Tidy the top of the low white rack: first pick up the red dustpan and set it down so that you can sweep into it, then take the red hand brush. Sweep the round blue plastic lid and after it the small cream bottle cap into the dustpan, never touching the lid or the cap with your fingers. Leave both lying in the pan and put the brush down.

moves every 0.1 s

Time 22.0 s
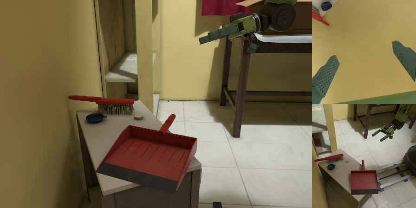C522 R537530472405526484509472405104e624402476

hold
R500497500
R500490500e500491500
R500482500e500482500
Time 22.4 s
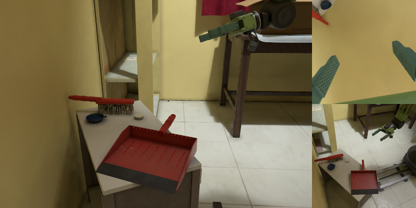C522 R537527472405526484509472405104e625400476

R500476500e501476500
R500474500e503475499
R500475500e502476499
R500479500e500479500
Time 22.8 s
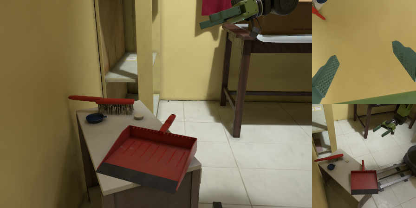C522 R537517472405526484509472405104e626390476

R500485500e496484501
Re495491501
R500499500
hold
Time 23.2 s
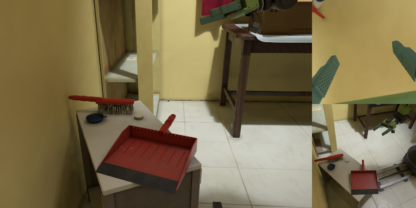C522 R537514472405526484509471405104e624385476

hold
hold
hold
B506500500
B518500500
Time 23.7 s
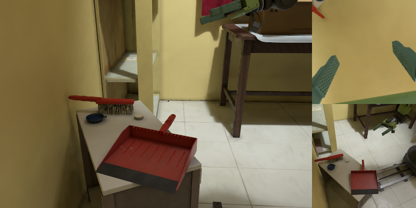C522 R537514472405526484509472405104e624385476

B532500500
B543500501
B552500501
B557500501
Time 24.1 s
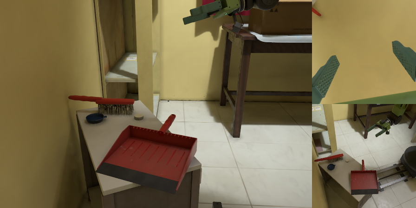C522 R520514473405526483509472405104e607385477

B559500500
B557500500
B552500501
B543500501
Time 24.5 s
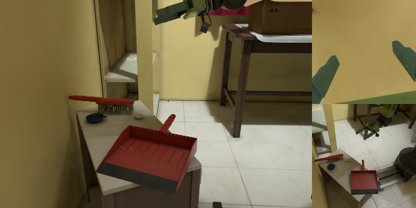C522 R495514475405526483509472405104e582385479

B531500500
B518500500
B506500503
B500500514
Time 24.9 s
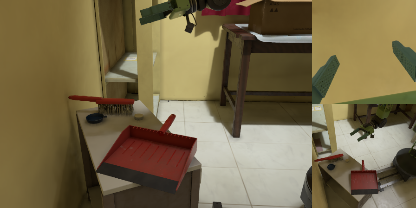C522 R486514474405526483509471405104e573385479

B498500527
B500500531
B500500520
hold
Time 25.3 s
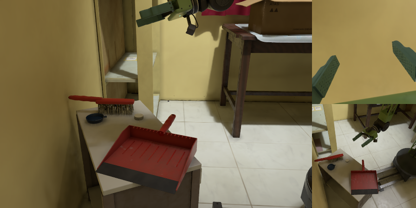C522 R485514458406526476516472405104e572385469

hold
hold
hold
R500504498496500498460
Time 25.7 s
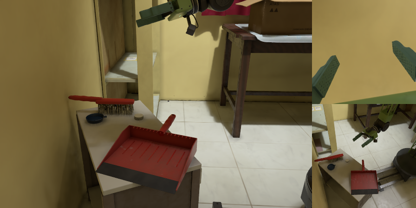C522 R485514459406526476516472406104e572385469

R500510496492499495460
R501517493486498491460
R503522490480498487464
R504525488477499483500
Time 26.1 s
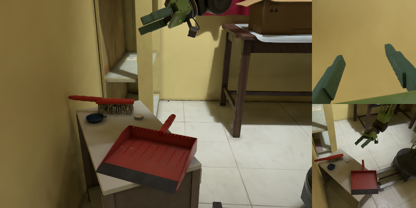C522 R486520456410531469513451414069e569388471

R506526489476500481500
R508527490476500479500
R509528492476501477500
R510527493478503476500
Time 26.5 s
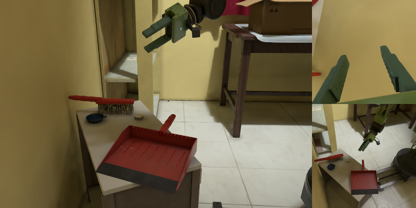C522 R489532451422544456493423436060e566392474

R512527495480504476500
R514528497481505475500
R514528500482506474500
R514528503484508473500
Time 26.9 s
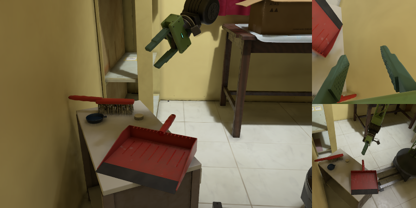C522 R494544450436556447460417462060e563397477

R515528505486509472500
R516528507488511472500
R516528510490512473500
R516529513492513473500
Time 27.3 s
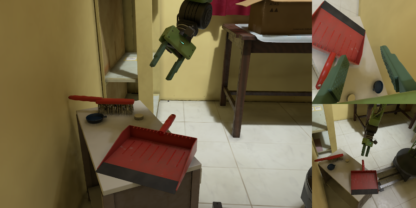C522 R501556453453568444425435485060e560401481

R515528515493515473500
R514529517495516474500
R513530518497517475500
R511531519499518476500
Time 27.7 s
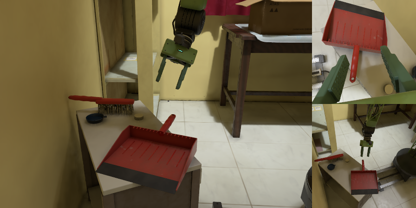C522 R507568460468579447406468509060e557407486

R510532520501519477500
R506534518502518480500
R503533514502516484500
R501529507502511489500
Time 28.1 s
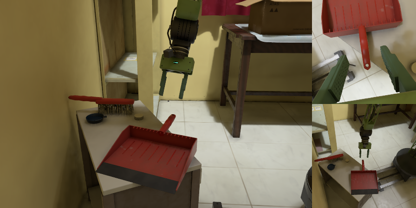C522 R510582467480587455406496534060e552416488

R499522501501506495500
R499512498501503498500
R499504499
hold
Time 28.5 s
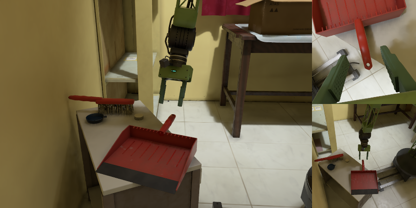C522 R510588467482589457408500539060e549420487

hold
R499507496500499500490
R498516492
R496527487
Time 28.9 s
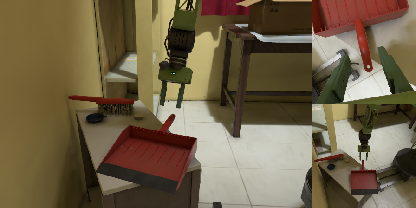C522 R509592466482589457408500539050e547423486

R495532484
R494532484
R495528487
R496521490
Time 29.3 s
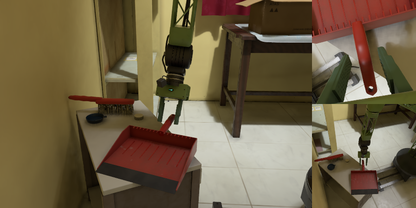C522 R507605459482589457408500538050e540435482

R497515493
R498508497
hold
hold
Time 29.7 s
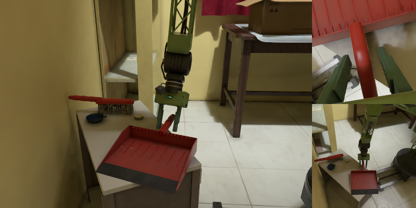C522 R506609458482589457408500539050e538439481

R501499500500500500460
R501500500500500500460
R500500500500500500460
R500500500500500500461
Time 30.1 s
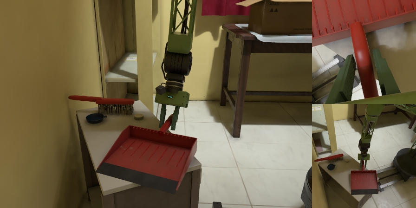C522 R506609458482589457408500539026e538439481

hold
hold
R500499500
R500495500
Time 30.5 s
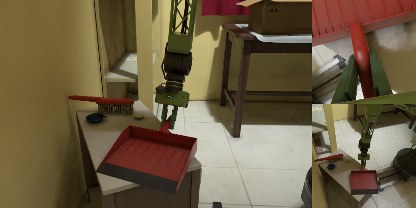C522 R506609458482589457408500539022e538439481

R501489500
R502482499
R503479499
R503480499498500501500
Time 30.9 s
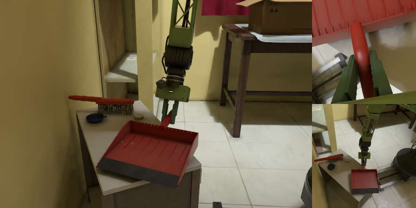C522 R507603458482589458408500539022e540433480

R502485500
R501492500
hold
hold
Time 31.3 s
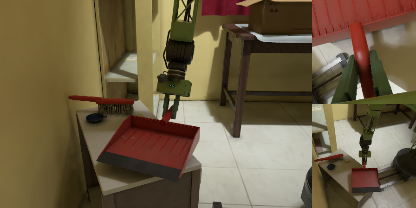C522 R508599457482589458408500539022e542429480

hold
R498499497498504500500
R495499494498510500500
R492500490499517500500
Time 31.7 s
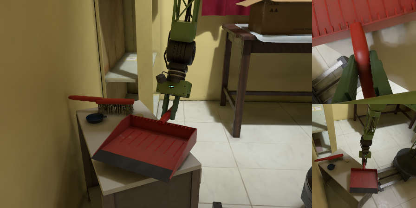C522 R506599456478588459412500548022e542429479

R489499487499521500500
R489499485499523500500
R489499485499524501500
R489499485499524501500
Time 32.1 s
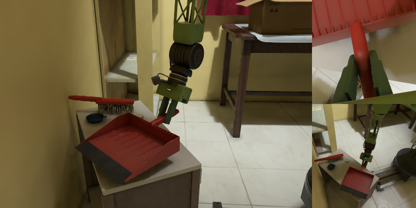C522 R501599450465589470435500576022e541428469

R489499485499524500500
R489499485499525500500
R489499484499525501500
R489498484499525501500
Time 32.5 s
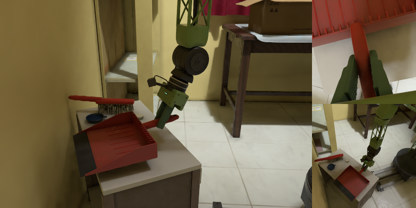C522 R497599444456589485469501595022e540428455

R490499485499525500500
R490499485500525500500
R490499485500525501500
R491498485500524501500
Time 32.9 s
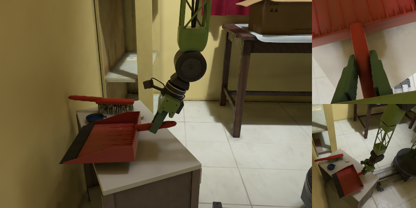C522 R493599438455589502507501600022e540428440

R492499487500522501500
R492499488500521501500
R492499488500520501500
R493498489500518501500
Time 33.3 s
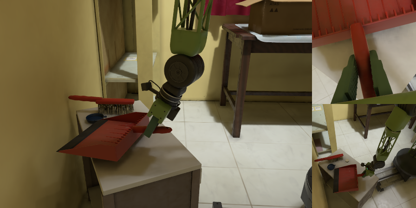C522 R490599433458589516538501592022e541429428

R494498489500517501500
R494499489500518501500
R494499489501518502500
R494499490501517501500
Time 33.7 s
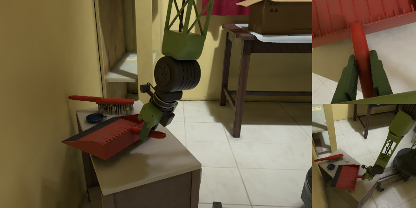C522 R488599429464589527562501579022e541431419

R495498489500517501500
R494499489500518501500
R495499489501519501500
R495499488501520501500
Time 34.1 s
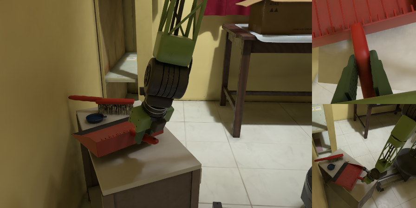C522 R486599424473589536581501558022e542433412

R494498487500521501500
R494502486500520500500
R495507488501518500500
R497515491501513501500
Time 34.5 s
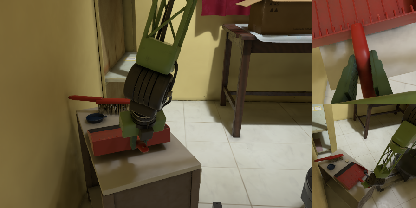C522 R484601419485590542595500532022e541438406

R498520495501507501500
R499519498
R500515498500500501538
R500508500499500500500
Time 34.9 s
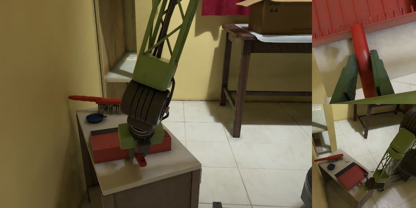C522 R483608418486588545596500529029e538446403

R500505500
hold
hold
hold
hold
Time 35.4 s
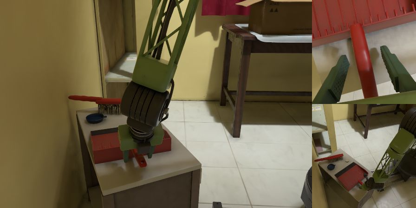C522 R483608418487589544596500529060e538447404

hold
R501492496
R503484492
R504475487
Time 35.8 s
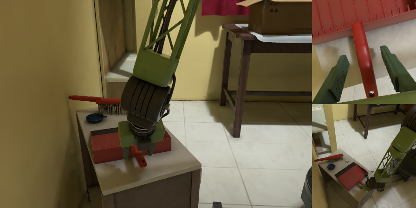C522 R484604416487589544596500529060e539444403

R504472487
R498472493500498500500
R490477502499496501500
R477480515499492503500
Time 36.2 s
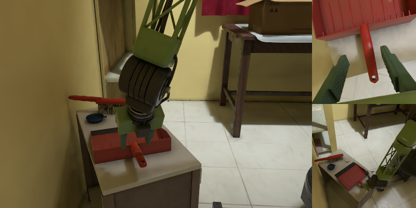C522 R482593414484589542594502533060e543435402

R466481527499489504500
R458482537498486504500
R455481543498483505500
R456482547499482505500
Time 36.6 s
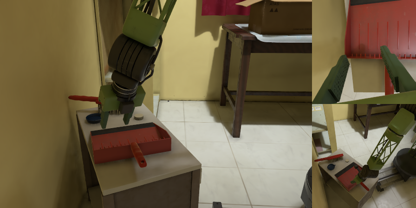C522 R464585430469588535585508553060e542430417

R457484549500482505500
R459485551500481505500
R463485553501480504500
R467486555502480504500
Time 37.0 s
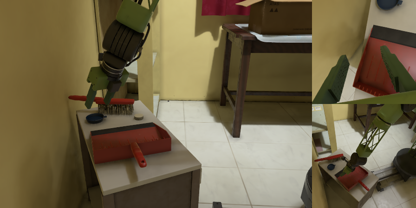C522 R448579452456586526566512574060e540428437

R469488557502480503500
R474490560502480502500
R478492561503480502500
R484495561504481501500
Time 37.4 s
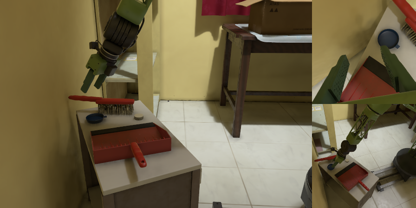C522 R438575478447584515541510591060e540429460

R488499560504481499500
R491503561504482498500
R494508562504483498500
R494514554504485497500
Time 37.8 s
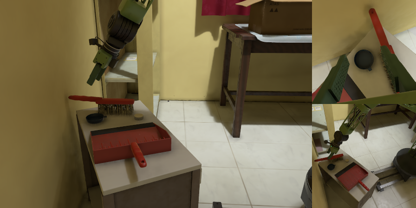C522 R435577504447585506517504599060e540434481

R493518544504488497500
R493520528503493498500
R492517515501497499500
R494510505
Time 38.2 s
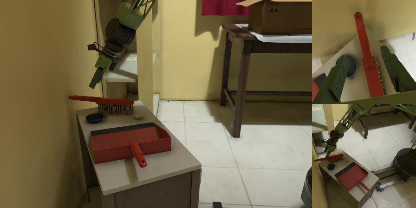C522 R432585514449586503507500600060e538443492

hold
hold
hold
R496507500500499500490
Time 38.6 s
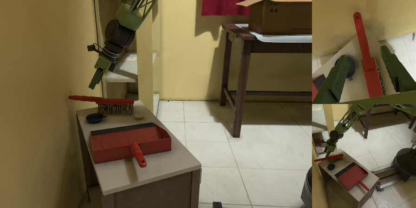C522 R431585514449586503507500600059e538444492

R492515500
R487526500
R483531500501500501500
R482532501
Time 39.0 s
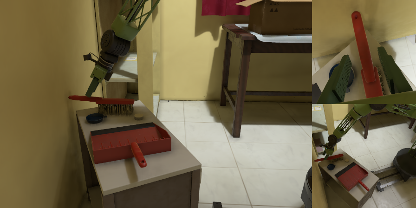C522 R425597515449586504506500600050e534455492

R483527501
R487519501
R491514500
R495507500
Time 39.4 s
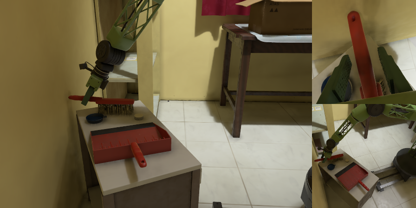C522 R421604515449586504506500600050e531466492

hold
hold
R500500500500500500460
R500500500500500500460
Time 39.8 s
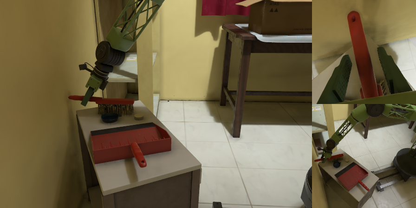C522 R420605515449586504506499600045e531467492

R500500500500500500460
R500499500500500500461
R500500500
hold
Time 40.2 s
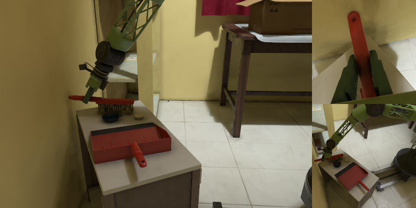C522 R420605515449586504506499600022e531467492

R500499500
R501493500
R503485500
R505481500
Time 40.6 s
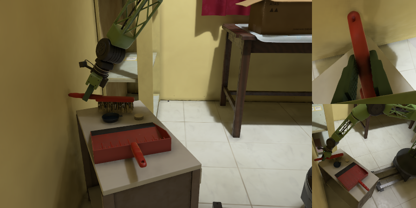C522 R421601515448585504506499600022e531465492

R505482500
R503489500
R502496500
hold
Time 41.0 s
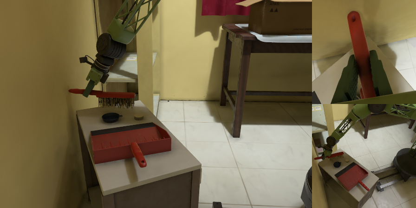C522 R422597515448586504506500600022e533460492

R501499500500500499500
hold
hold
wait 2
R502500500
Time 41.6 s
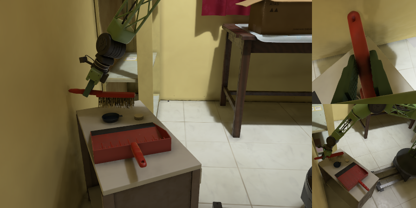C522 R422597515449586504507499600022e533460492

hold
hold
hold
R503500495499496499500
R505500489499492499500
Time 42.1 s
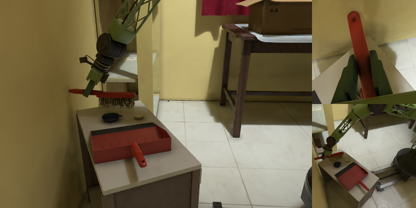C522 R422597514449586502504500600022e533460492

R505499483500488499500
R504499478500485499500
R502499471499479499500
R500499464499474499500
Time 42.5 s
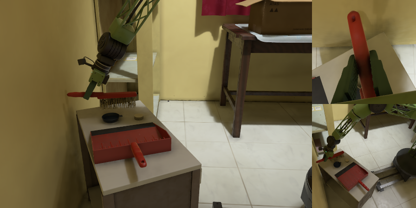C522 R423597505450586491482500598022e533459491

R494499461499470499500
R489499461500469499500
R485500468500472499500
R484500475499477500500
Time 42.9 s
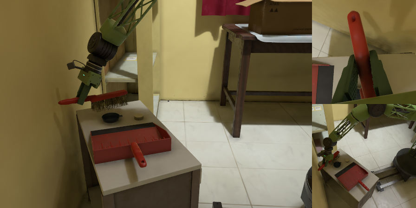C522 R419597489459586470442501582022e530466488

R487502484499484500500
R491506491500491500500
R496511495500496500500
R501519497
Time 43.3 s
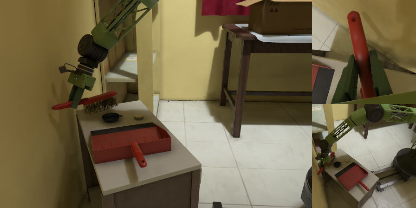C522 R415600484464586463429501571022e528476487

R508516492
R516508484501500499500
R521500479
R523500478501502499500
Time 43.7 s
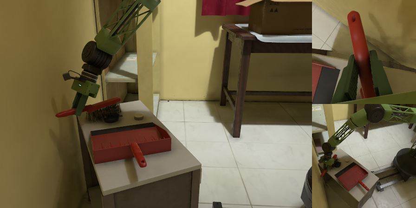C522 R420604478464586463429501571022e528473484

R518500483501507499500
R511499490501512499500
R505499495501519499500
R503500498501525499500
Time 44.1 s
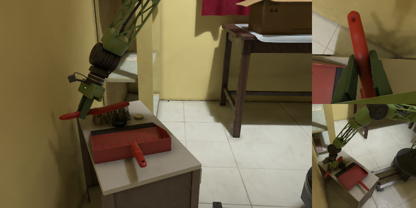C522 R426604473459586470443501582022e529464478

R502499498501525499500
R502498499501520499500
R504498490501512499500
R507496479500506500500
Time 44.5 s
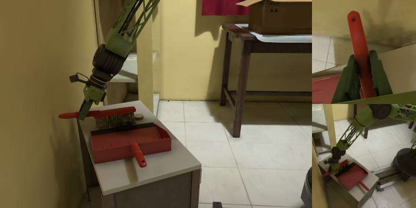C522 R426604471452586484469501595022e529459472

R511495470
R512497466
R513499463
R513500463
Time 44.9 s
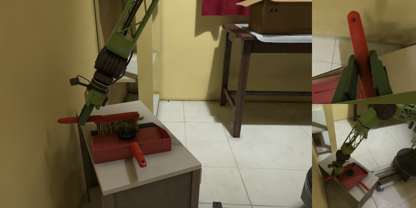C522 R430603457451586485471501596022e529455462

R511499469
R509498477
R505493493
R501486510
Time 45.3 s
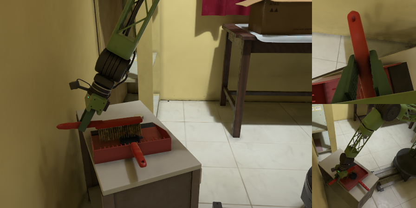C522 R433601448451586485471501596022e530452455

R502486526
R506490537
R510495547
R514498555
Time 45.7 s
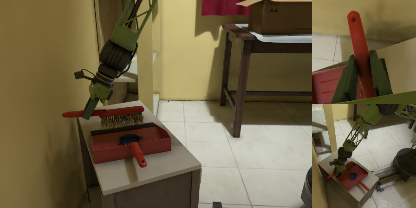C522 R435597462451586484471501596022e532448466

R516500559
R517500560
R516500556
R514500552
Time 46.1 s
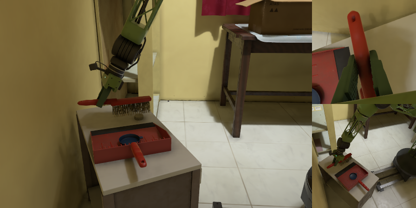C522 R441597487451586484471501596022e535446484

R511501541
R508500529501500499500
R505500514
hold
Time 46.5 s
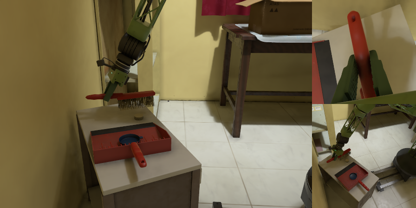C522 R445597500452586485470500596022e538446493

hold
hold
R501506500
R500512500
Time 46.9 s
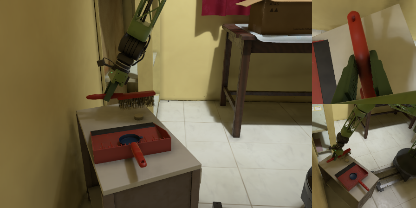C522 R445598500452586485471500596022e537447493

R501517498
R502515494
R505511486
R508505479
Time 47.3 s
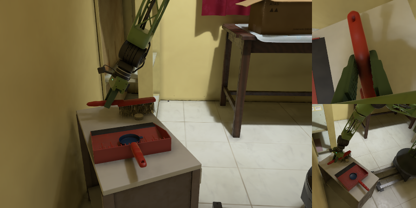C522 R445604498452586485471500596022e535452492

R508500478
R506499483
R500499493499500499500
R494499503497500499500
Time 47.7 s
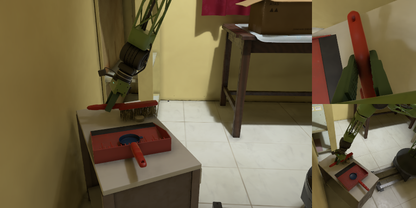C522 R447604491452586485471501596022e535450487

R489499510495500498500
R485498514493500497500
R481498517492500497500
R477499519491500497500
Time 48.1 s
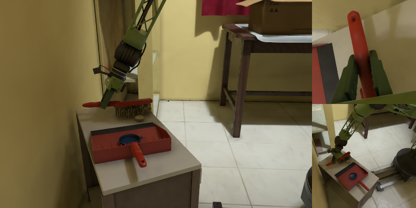C522 R440604496454586476471511595022e534455493

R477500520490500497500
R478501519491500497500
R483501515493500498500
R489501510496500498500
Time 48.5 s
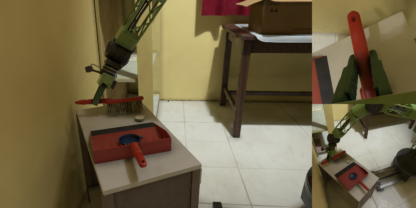C522 R431604504458584465472524593022e534467501

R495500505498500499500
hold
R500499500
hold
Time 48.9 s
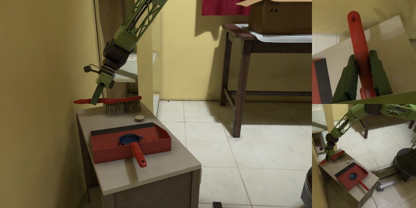C522 R430604505458583464472526592022e534469503

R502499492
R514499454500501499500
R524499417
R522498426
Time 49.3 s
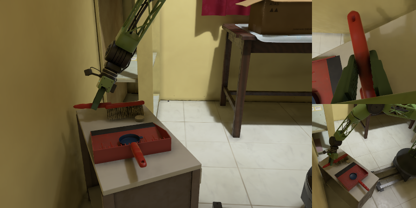C522 R435604487457583464473526593022e532462491

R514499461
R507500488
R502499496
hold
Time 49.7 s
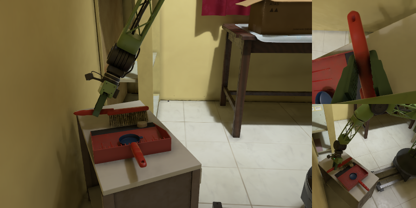C522 R438604477458583464473526593022e532458485

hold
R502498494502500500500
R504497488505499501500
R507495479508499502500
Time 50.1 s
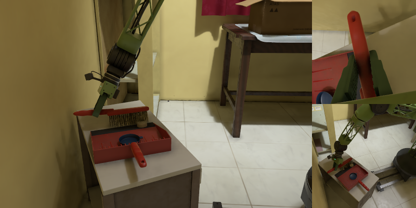C522 R439603474457584466471523593022e532456482

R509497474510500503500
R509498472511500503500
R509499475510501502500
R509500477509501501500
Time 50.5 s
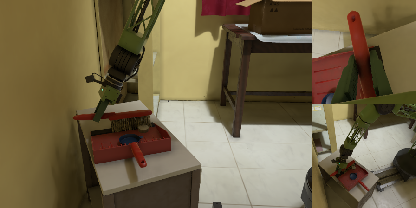C522 R442602464452585479471508595022e532450470

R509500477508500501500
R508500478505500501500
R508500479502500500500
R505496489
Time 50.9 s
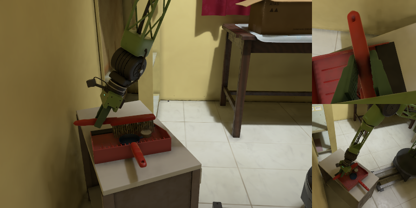C522 R445603454451586485471500596022e532447460

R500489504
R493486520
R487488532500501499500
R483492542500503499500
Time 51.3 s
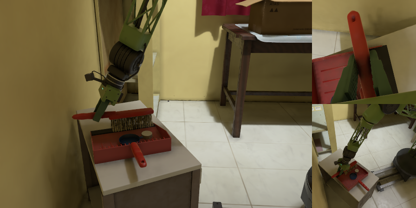C522 R442598461451586485471500596022e533445464

R479496547500504500500
R478499550500504500500
R477500551500504500500
R477499550501504500500
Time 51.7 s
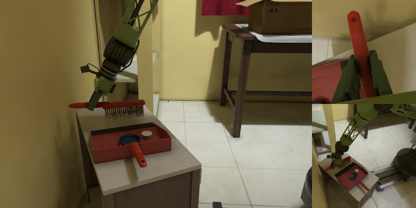C522 R433597482450586488477501597022e533450477

R479500546501503500500
R483500538500503500500
R488499528
R493499515500502499500
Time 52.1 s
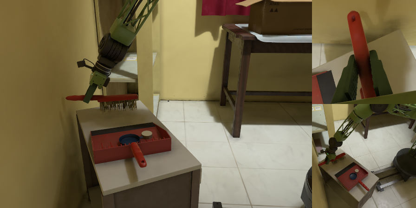C522 R425597498450586490480500598022e532457487

R498500506501501499500
hold
hold
R501504500
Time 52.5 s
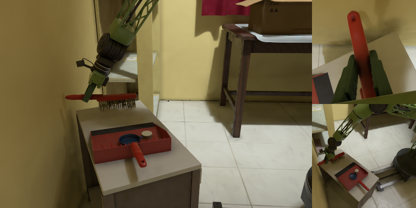C522 R424597500450586491481500598022e532458488

R501510499
R501514500
R501513500
R501511501
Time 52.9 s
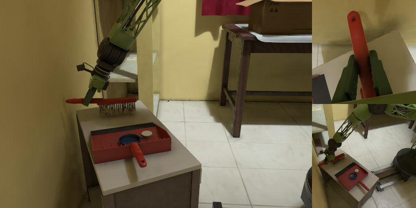C522 R424602500450586491481500598022e531462488

R501508501
R501504501
hold
hold
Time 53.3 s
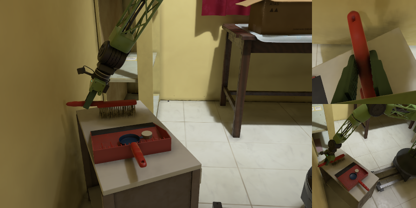C522 R424605500450586491481500598022e531464488

hold
R501500499500500500538
hold
hold
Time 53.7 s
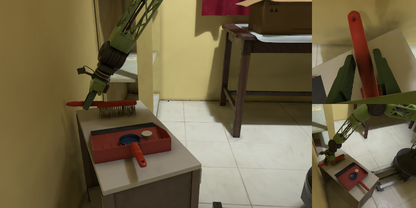C522 R424604500449586491481500598040e531464488

R501500500
hold
hold
R501499500
R504494501
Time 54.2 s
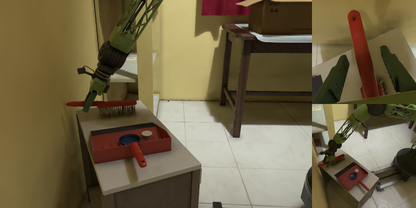C522 R424604500450586491481500598060e531463488

R507487502
R513477503
R518470503500500500520
R522462503
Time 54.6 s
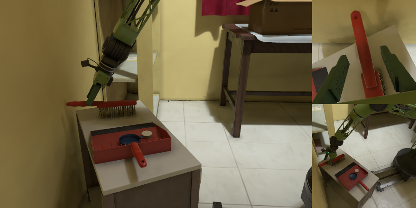C522 R429595501449586491481500598062e534453489

R526460502
R529457501
R529457500
R527461500
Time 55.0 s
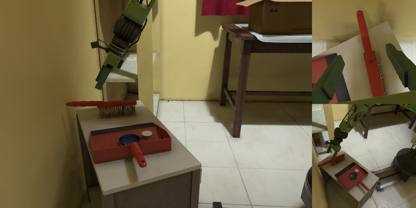C522 R441577501449586491482500598080e542433489

R524466500
R518475500
R512483499
R506493500
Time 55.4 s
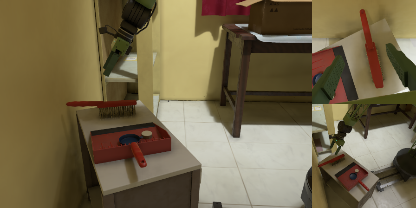C522 R449566501449586491481500598080e549420489

hold
hold
hold
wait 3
R499500500
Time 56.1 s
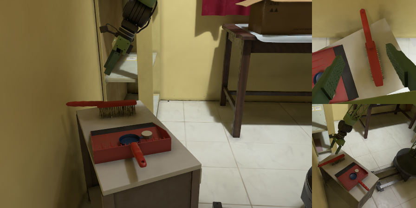C522 R449565501450586491481500598080e549420489

hold
hold
hold
hold
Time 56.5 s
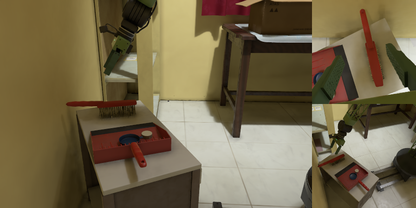C522 R449565501450586491481500598080e549420489

hold
hold
hold
hold
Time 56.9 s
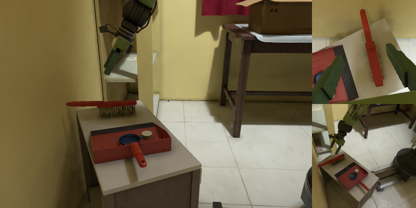C522 R449565501450586491481500598080e549420489

done
